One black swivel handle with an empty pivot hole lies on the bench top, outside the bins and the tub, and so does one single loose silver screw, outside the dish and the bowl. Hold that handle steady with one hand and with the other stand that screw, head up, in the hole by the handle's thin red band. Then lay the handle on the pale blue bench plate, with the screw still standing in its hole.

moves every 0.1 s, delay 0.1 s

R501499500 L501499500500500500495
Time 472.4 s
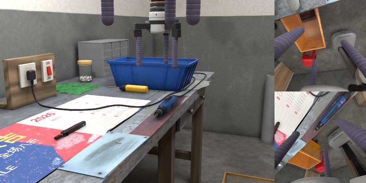C512 R518531491500600500538500592116e612438485 L506499358500600500538500592116e600412381

L498503506498506501500
L492508515495515503488
L486514525493524504500
L480518533492531506492
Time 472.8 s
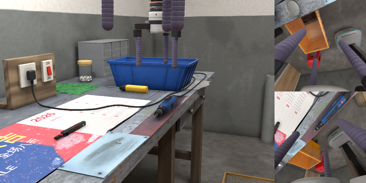C512 R518531491500600500538500592116e612438485 L502503364496600494557507582104e599414385

L477521537492533508500e495507511
L477520538493534509492e496503502
L477520538495534510500e495504501
L476520539496534511492e493505502
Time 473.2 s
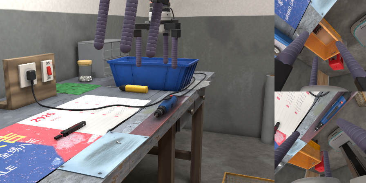C512 R518531491500600500538500592116e612438485 L491512381479597490588523541088e598416388

L476520541497534512500
L476521542499535512493
L477521541501535512500
L477520541502534512493
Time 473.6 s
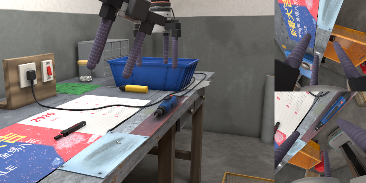C512 R518531491500600500538500592116e612438485 L480522400461592504591539490073e592417383

L479519541503533512500
L481517539505531511500
L482517537506530509492
L483516536507529508500
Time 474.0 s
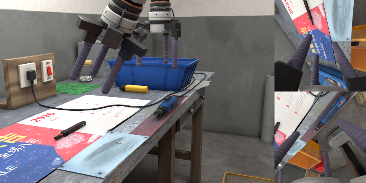C512 R518531491500600500538500592116e612438485 L472530416455585526573552456060e581421372

L485515535507528508492
L486513532508525507500e461547462
L488512528508523505500e465550472
L489511527507523504493
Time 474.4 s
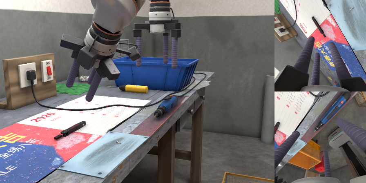C512 R517531491500600500538500592116e612438485 L466537431463578551545563437049e564437353

R502499501 L490511525507521504500
L491512522507518503500e477552499
L492511520507517502500
L493512521506516502500
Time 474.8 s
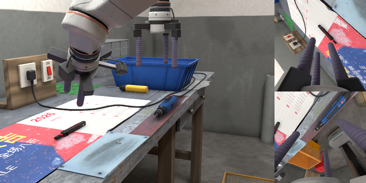C512 R517531491500600500538500592116e612438485 L461543442478571567522571433042e553458348

L491519522504510501500
L489526524
L490525522
R502499500 L493520517
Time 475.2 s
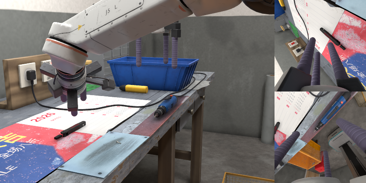C512 R517531491500600500538500592116e613438485 L455554453487567573513574434042e547482362

L497510510
L500503503
hold
hold
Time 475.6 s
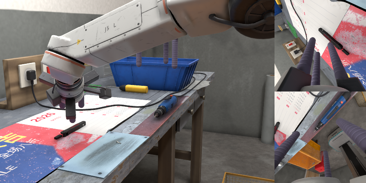C512 R518531491500600500538500592116e613438485 L454558456486567573513574434042e548486366

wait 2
L503497499
L504496499
L504497500
hold
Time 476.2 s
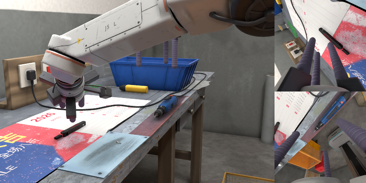C512 R518531491500600500538500592116e613438485 L454557456486567573513574434042e548485365

hold
L502500500
L500505503
L498510507500499500497
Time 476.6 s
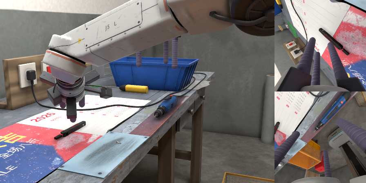C512 R518531491500600500538500592116e613438485 L454557456486567573513574434042e548485365

L498514507
L499514505
L501513502
L503511500500500501497
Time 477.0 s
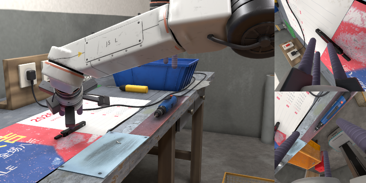C512 R518531491500600500538500592116e613438485 L452565459486567573514574434039e549496373

L503507499
L503504499500500500492
L503502499
L504502498500500500495
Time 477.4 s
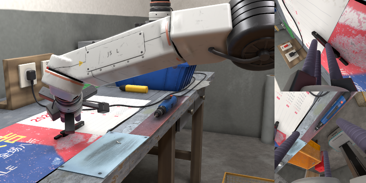C512 R518531491500600500538500592116e613438485 L452568459486567573513574434028e550500375

L505500498
L505499497500499501497
hold
L503499498500500500500
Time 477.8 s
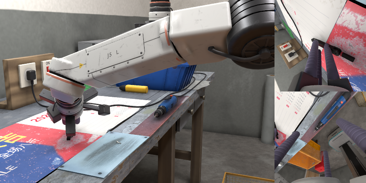C512 R518531491500600500538500592116e613438485 L452569458485567573513574434021e549499374

hold
hold
L504498499
L504498498500500500497
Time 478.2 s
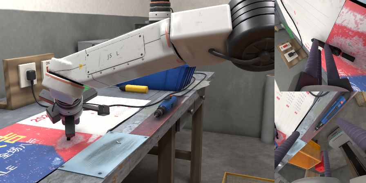C512 R518531491500600500538500592116e613438485 L452569458485567573513574434021e550500374

hold
hold
hold
L504498500500500501494
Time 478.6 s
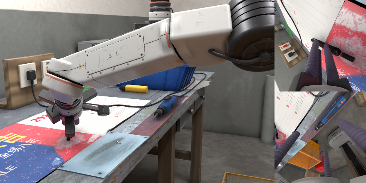C512 R518531491500600500538500592116e613438485 L452569458486567573513574434020e550500374

hold
L504498499500500500500
hold
L504498499500500500505
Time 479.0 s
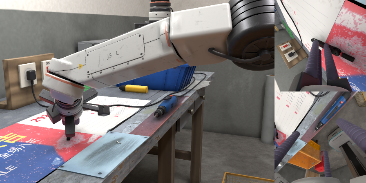C512 R518531491500600500538500592116e613438485 L452569458485567573513574434019e549500374

hold
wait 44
L504497499
L504494499
L504491499
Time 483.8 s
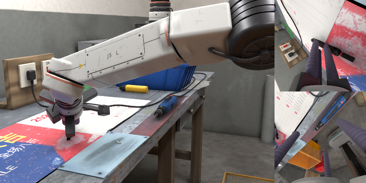C512 R518531491500600500538500592116e613438485 L452569458485567573513574434019e549499373

L504488500
L504489500
L504494499
hold
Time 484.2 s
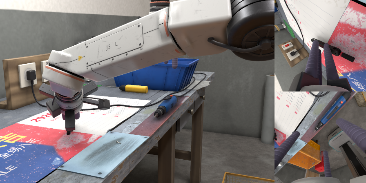C512 R518531491500600500538500592116e613438485 L453565458485567573513574434019e549495372

hold
hold
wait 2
L504497499
hold
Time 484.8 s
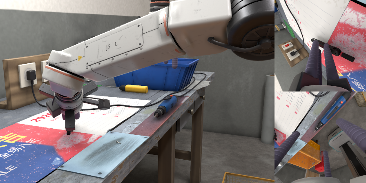C512 R518531491500600500538500592116e613438485 L453565458486567573513574434019e549495371

hold
hold
hold
L505498492500498500500
L507497483500497500500
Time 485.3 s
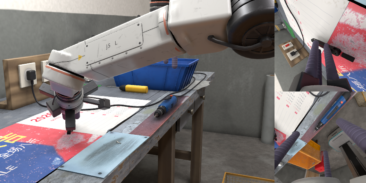C512 R518531491500600500538500592116e613438485 L453565458485567573513574434019e548492368

L507496478500496500500
L508497475500495500500
L509497470500494500500
L510497467500494500500
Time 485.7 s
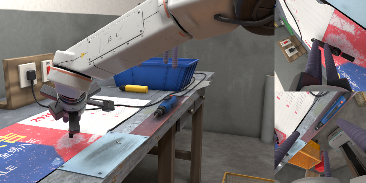C512 R518531491500600500538500592116e613438485 L455564447479567572518574436019e547481353

L512497462500492500500
L514498458500491500500
L516499457499492499500e509489458
L518500459499492499500
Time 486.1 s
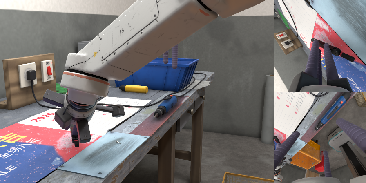C512 R518531491500600500538500592116e612438485 L459564432471566569525575439019e549473338

L520501460500492500500
L521502462500492500500e513492466
L519503466500493500500e512494472
L515503473500494500500e510495480
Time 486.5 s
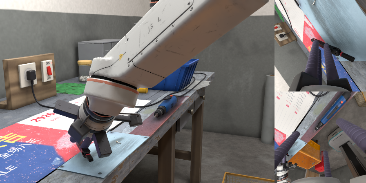C512 R518531491500600500538500592116e612438485 L469565411462567564534575443019e557467316

L509504485e504500491
L503505496e499505500
L501505501e496507504
L501502501499500500510e497506502
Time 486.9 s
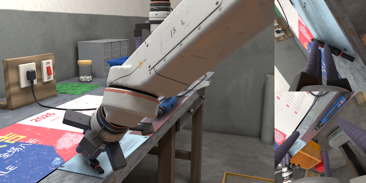C512 R518531491500600500538500592116e612438485 L471567406459566563536575444019e558467313

L502499500500500500507e498504501
L502499500e498504502
Le498504502
L501498501500500500511
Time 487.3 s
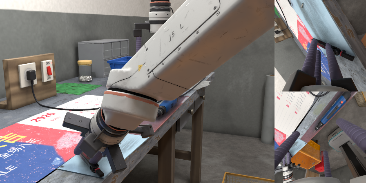C512 R518531491500600500538500592116e612438485 L471568406460567563536575444026e558468313

L501494501
L500489501500500500517
L500482502
L500479503499500500504
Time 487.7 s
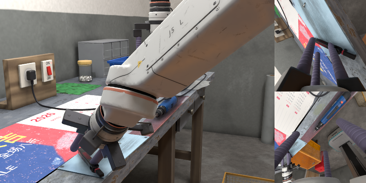C512 R518531491500600500538500592116e612438485 L471566406460567563536575444043e558466313

L501486503496503498500
R500500498500498501487 L502494503492505496505
R496504489502490503500 L501496504490507494500
R491508477505482505467 L501496505489509493505
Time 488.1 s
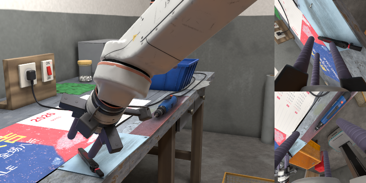C512 R517531490500600500537500593116e612438485 L471560407464572560536570438052e559459319

R486511465507474507500 L501496504487510494500
R483513459507469509477 L501496503486510495505
R482513456505467511500 L501495504487509495500
R481513456504467512476 L501494505487509495506
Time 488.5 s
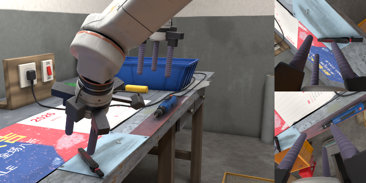C512 R511537476488599507501493600066e611438478 L471559409480585549532553422062e556453333

R481513455503467512500 L501494505486509496500
R482513454501467512476 L500495505486509496505
R482514453499468512500e490519511 L499495505486510496500
R482514453498468512480 L499494505486510497506
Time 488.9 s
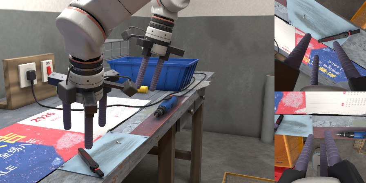C512 R502543456469595501453484587026e609439475 L471557411492594533523534409073e555453348

R483515453496467512500 L500496504486509498500
R484517455495469511492 L500497503486509499505
R487523464496480507500 L500499502485510499500
R491527474498492503500 L500502501486509499500
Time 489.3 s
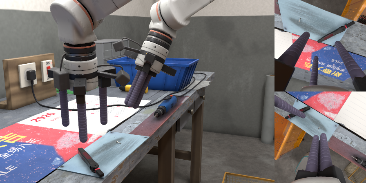C512 R494550435458588479421476556008e604452482 L470556412499599513509513401084e554457362

R495526482499498502500 L500507501492505500500
R497520489499500501500 L501509501
R499510495 L502505501
hold
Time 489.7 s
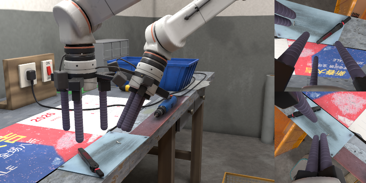C512 R490562425458587474417475550008e599462478 L469559413500600500501500400084e553462371

hold
L501499500
L501499500
hold
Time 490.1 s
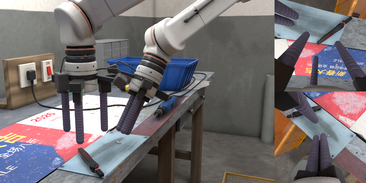C512 R490562425458587474417475551008e598463478 L469559413500600500501500400084e553463371

hold
R502498500 L501498500
R503497500
L501499501
hold
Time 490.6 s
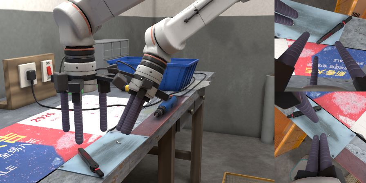C512 R490562425458587474417475551008e598462478 L469559413500600500501500400084e553463371

R501499501
hold
hold
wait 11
L503509499500500500467
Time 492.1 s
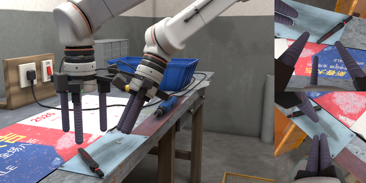C512 R490562425458587474417475551008e598463478 L469559413500600500501500400084e553463371

L503519499500500500460
R501503500 L503521499
R501508500500499500500 L502516500
R501509500 L502512500
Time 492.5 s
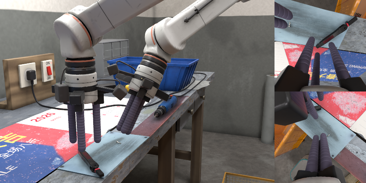C512 R490563425458587474417475551008e598463478 L469566413500600500501500400044e552467371

R501508500500499501500 L502510501500500500485
R501507500
R501507500500499500500 L502500500500500501496
R501506501
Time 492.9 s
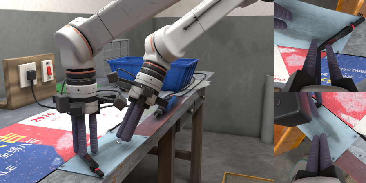C512 R490567425458586473417475549008e597466478 L469571413501600500501500400029e551469372

R501505501 L502499500500500500496
R501504500
R502503500
R502501500
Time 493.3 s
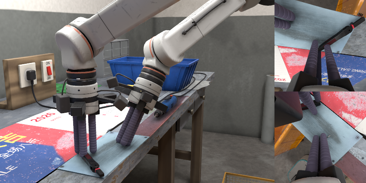C512 R490570425458587473416475549008e597469478 L469571413500600500501500400023e551469372

hold
hold
L500494499500495500500
L500490499500490500500
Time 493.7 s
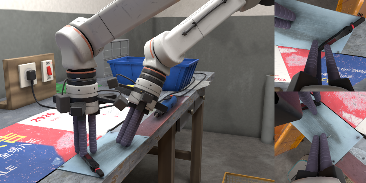C512 R490570425458586473416475549008e597469478 L469571413500600500502500400022e551469372

L500488499500486500500
L500489499500483500500
L499491499500482500500
L499494499500481500500
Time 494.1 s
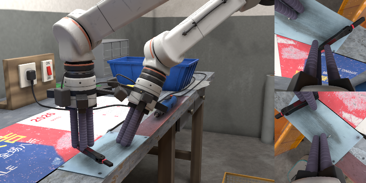C512 R490570425458586473416475549008e597469478 L468567413500600500525500403022e552467372

L498496498499481500500
L497496498499482500500
L497496497500482500500
L496496497500482501500
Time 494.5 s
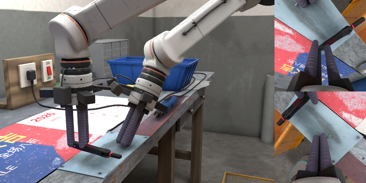C512 R490570425458586473416475549008e597468478 L467565412500600500552500414022e552468374

L495497496500482501500
L495497496500482500500
L494498496500482500500
L494499495500482500500
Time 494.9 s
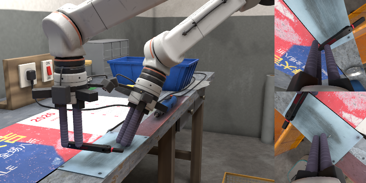C512 R490570425458586473416475549008e597468478 L463564410500600500576500435022e552471375

L494498495500482500500
L495498496500482500500
L496499497500482500500
L496499497499482501500
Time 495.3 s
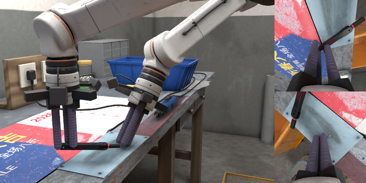C512 R490570425458587473416475549008e597468478 L460564408500600500590500456022e551476375

L497499497499482501500
L498499498500482500500
L500499499500482500500
L502500501500482500500
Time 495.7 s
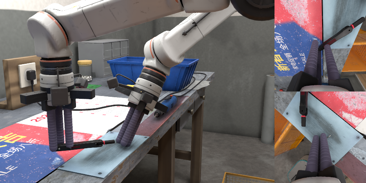C512 R490570425458587473416475549008e597468478 L457565407500600500599500486022e550483377

L503499503500482500500
L506500503500481500500
L507499504500482501500
L509498505500483501500
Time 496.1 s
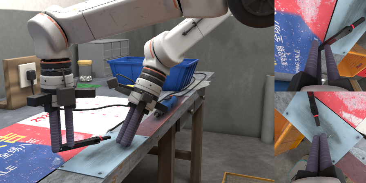C512 R490570425458587473416475549008e597468478 L458565409500600500599500515022e551483378

L513500509500483500500
L516501513500484500500
L519502516500485500500
L521503518500487500500
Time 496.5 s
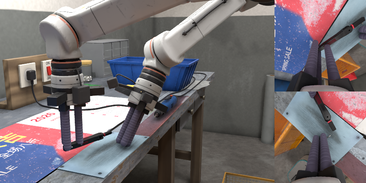C512 R490570425458586473416475549008e597468478 L463566413500600500593500537022e552476379

L519505514500493500500
L516506509500498500490
L512506505500500500490
L509504503500500500490
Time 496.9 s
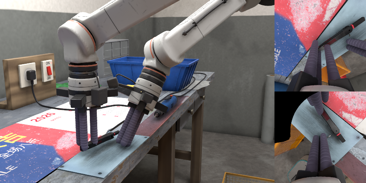C512 R490570425458586473416475549008e597469478 L470569419500600500589501545022e555467383

L505501502
hold
hold
L502499500
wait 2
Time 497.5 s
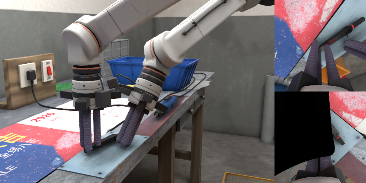C512 R490570425458586473416475549008e597468478 L471570419500600500589500546021e556467384

L504499499
L506500497
L506500497
L504499498
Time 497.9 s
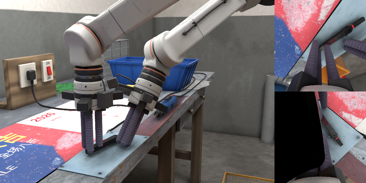C512 R490570425458586473416475549008e597469478 L473570418500600500589500546021e556465383

L503499499
L503500499
L503499499
R501501501 L503499499
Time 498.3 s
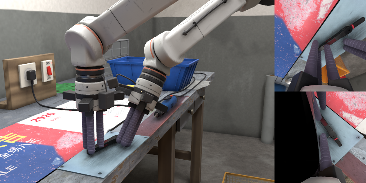C512 R490570425458587473416475549008e597468478 L473570418499600500589501546021e556464383

L503498499
L503498499500501499500
L503497499
L504497499
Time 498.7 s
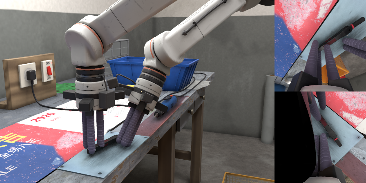C512 R490570425458587473416475549007e597469478 L473570418500600500589500546021e556463383

L504497499
L504497498
hold
hold
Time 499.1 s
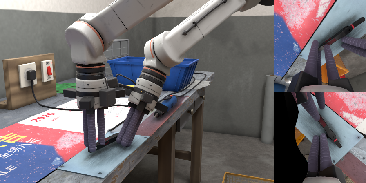C512 R490570425458587473416475549007e597469478 L474569417500600501589500546021e557462382

hold
hold
R501500501500501500500 L503500499
R502499501500502500500 L503499499
R502499501500502500500 L504499498
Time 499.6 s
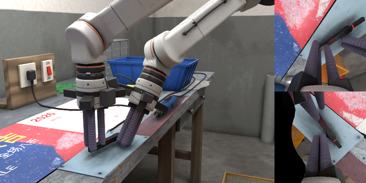C512 R490570425458587473417475549007e597468477 L474569417500600501589499546021e557461382

R502498501 L504499498
R502498501 L504499498
R502498500
R502498500 L503500499
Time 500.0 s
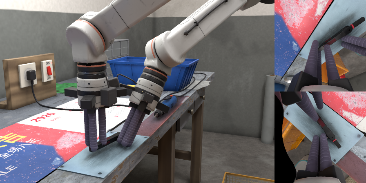C512 R490570425458587473417475551007e597467477 L475568417500600501589499546021e557460382

L503500499
R502499500 L503499499
R503499500
L503500499
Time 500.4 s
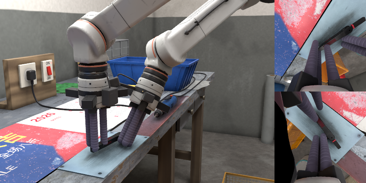C512 R491570424458587473417475551007e597466477 L476568416501600500589499546021e557460381

R502498500 L503499499
hold
L501498500
R502498499 L501496500
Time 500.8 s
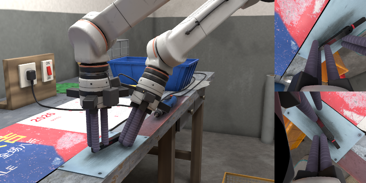C512 R491570424458587473417475551007e597466477 L476568416500600500589499546021e557459381

R503497499 L501494500
R504495499 L500495501
R504493499 L498497503
R502491499 L496498505
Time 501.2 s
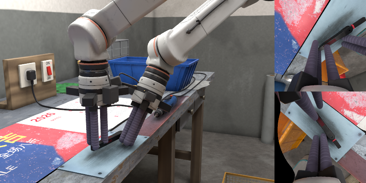C512 R492569424458587474417475551007e597465477 L476567416500600500589500545021e558458381

R501491500 L494500506
R502493502 L492502507
R502496504500500500507 L492504507
R498497506 L493504507500500501500
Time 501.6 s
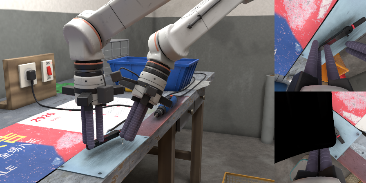C512 R492566424458587474417475551007e598463477 L473568418501600500589500545021e556464383

R494498507500500500510 L496503505
R492499507500500500506 L499502502
R493500507 L500500501
R496499505
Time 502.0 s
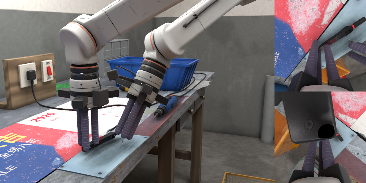C512 R490566427458587474417475551018e598465478 L470570420500600500589500545021e555469384

R499499502
hold
hold
R501501501
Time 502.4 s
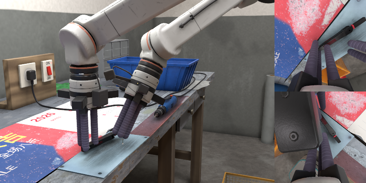C512 R488566428458587474417475551014e597467478 L470570420500600500589500545021e555470384

R501504502
R502505502
R502504501
R502503501
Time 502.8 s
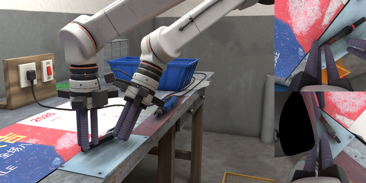C512 R488568429458587474417475551014e597468479 L470570420500600500589500545021e555470384

R501502500
hold
hold
R502499501500500501486
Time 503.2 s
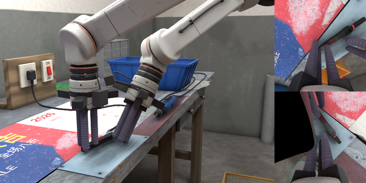C512 R488569429458587474417475551014e597469478 L470570420500600500589500545021e555470384

hold
R501499500500500500500
hold
hold
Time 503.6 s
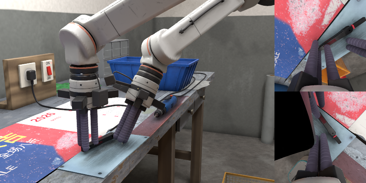C512 R488569429457587474417475551008e597469479 L470570420500600500589500545021e555470384

R502498501
R502496501
R502492500
R502488500
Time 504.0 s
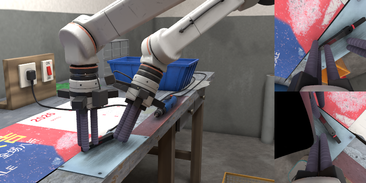C512 R488568429457587474417475551008e597468479 L470570420500600500589500545021e555470384

R501486501
R499486502499500501500
R495490505496500507500
R491494509492500513500
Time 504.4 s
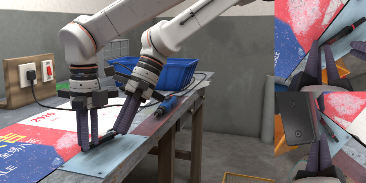C512 R487563429456585473418474551008e598465479 L470570420500600500589500545021e555470384

R489497511490499515500
R489497511490499515500
R491497510491500513500
R494497508493500510500
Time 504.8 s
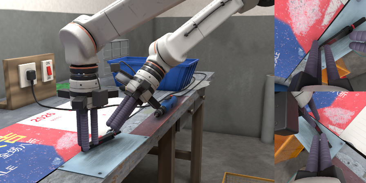C512 R482562434439569462424464555008e600468491 L470570421500600500589500545021e555470384

R498499505497500506500
R502501502
hold
hold
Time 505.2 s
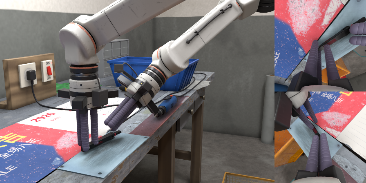C512 R481563436434563459427461556008e601473497 L470570420500600500589500545021e555470384

hold
R502500500499500501500
hold
R502500500499500501500
R502500500
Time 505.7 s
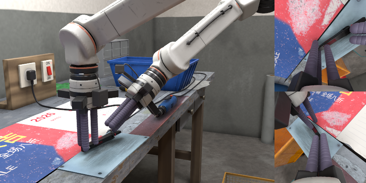C512 R481563436434562458428461557008e601473498 L470570420500600500589500545021e555470384

hold
hold
R501499500
hold
R502499500
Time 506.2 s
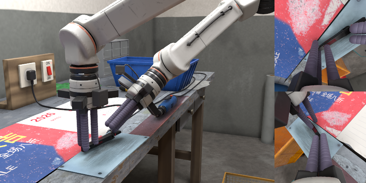C512 R481563436434562458428461557008e601474498 L470570420500600500589500545021e555470384

R502499500
hold
R502500500
hold
R502500501
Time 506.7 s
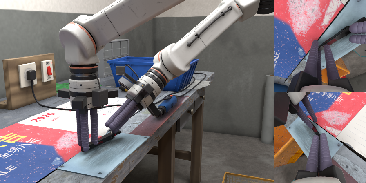C512 R481564436434562458428461557008e601474498 L470570420500600500589500545021e555470384

hold
hold
hold
R501499500502500498500
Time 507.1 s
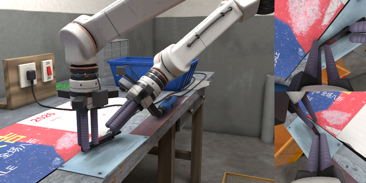C512 R482564436434562458428461557008e601474498 L470570420500600500589500546021e555470384

R500499500504500495500
R500499499505500492500
R501500499505501491500
R501500499506501492500
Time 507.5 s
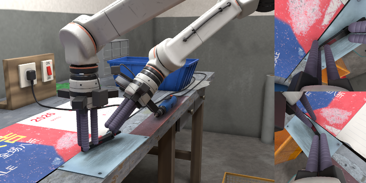C512 R481564436441571463424465555008e600472493 L470570420500600500589500546021e555470384

R500500499506500492500e494507485
R500500499505500492500
R501500500505500492500
R501499500
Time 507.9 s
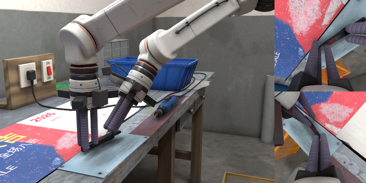C512 R481565436451581469420471552008e598473486 L470570420500600500589500545021e555470384

R501499499501500499500
hold
hold
R502498501500500500510
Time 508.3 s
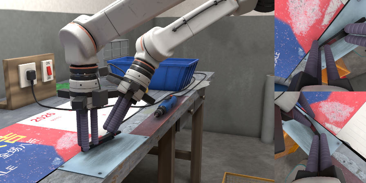C512 R481565435451582470419471552008e597473485 L470570420500600500589500545021e555470384

R502498501500500500507
hold
R501498500
hold
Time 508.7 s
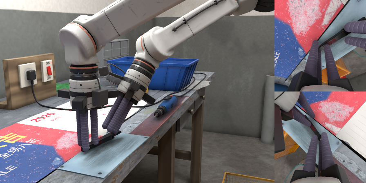C512 R481565435452582470419471552015e597473485 L470570420500600500589500545021e555470384

R502496500
R503493501 L502499500500500500510
R506488504
R510485507500500500516 L503498500
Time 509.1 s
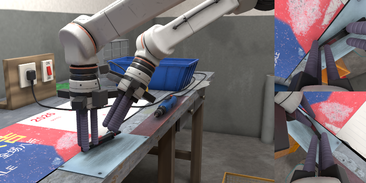C512 R481563436452582470419471552015e598472485 L470570420500600500589500545027e555470384

R514480511 L510498497
R517475516501500499540 L516499494499500501500
R519471522501500498540 L515499494499500501490
R520470525501500497540 L511499496
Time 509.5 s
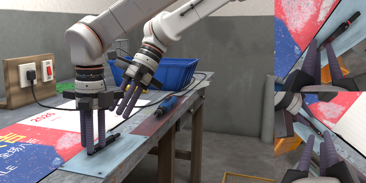C512 R487554442452583471419471552045e602462491 L474570419499600499589501546031e556464384

R520470527502499496540 L506501498
R520471526502499496540 L503503500
R517475522502500497540 L502503500
R513481517501500498522 L502503500500500500497
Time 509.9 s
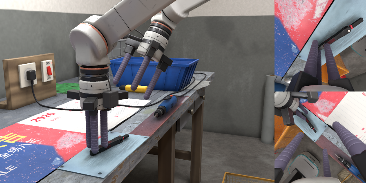C512 R496541453456586473418474551095e610451499 L475570418499600499589501545022e557461383

R507490509 L502503499500500500496
L502503499500500500508
hold
hold
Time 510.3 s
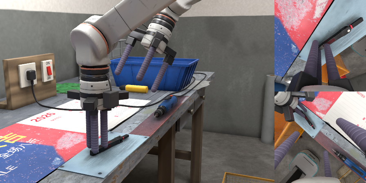C512 R498538457457586473418475551116e614448503 L475570418499600499589502545022e557461383

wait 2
R501499500
L502502500500500500510
L502501500500500500503
L502499500500500500510
hold
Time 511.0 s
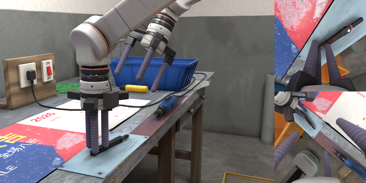C512 R498538456457586473417475551116e614448503 L475570418499600499589501545032e557461383

L501495500
L502490499500500500507
L502484499500500500510
L501476498
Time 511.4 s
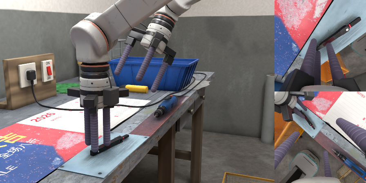C512 R498538456457586473417475551116e614448503 L476568418499600499589502545039e558460383

L501470495500500500528
L501467488
L501465482500500500540
L501464479500500500529
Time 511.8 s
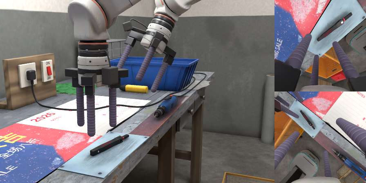C512 R498538456457586473417475551116e614448503 L475555414499600499589502545075e560452380

L501464479500500500529
L502469482
L502476486
L501487492499500499500
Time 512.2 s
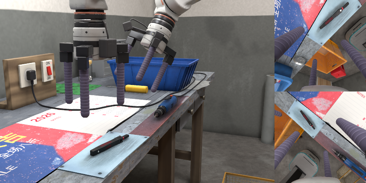C512 R498538456457586473417475551116e614448503 L475540406498600499589502545116e563442374

hold
hold
hold
L502498500
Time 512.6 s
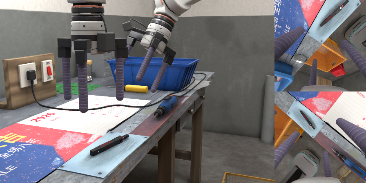C512 R498538456457586473417475551116e614448503 L475539404499600499589501545116e564441373

hold
hold
hold
hold
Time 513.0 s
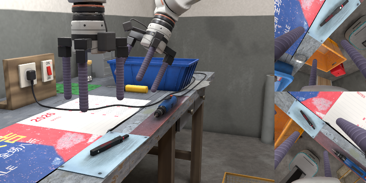C512 R498538456457586473417475551116e614448503 L475539404499600499589501545116e564441373

hold
hold
hold
hold
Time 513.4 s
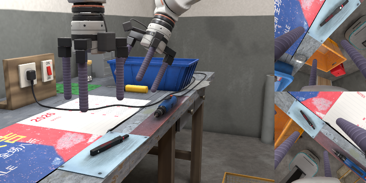C512 R498538456457586473417475551116e614448503 L475539404499600499589501545116e564441373

hold
hold
hold
hold
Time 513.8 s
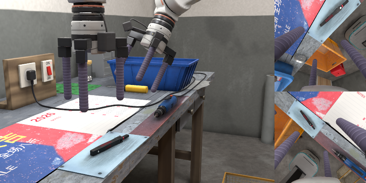C512 R498538456457586473417475551116e614448503 L475539404499600499589501545116e564441373

done
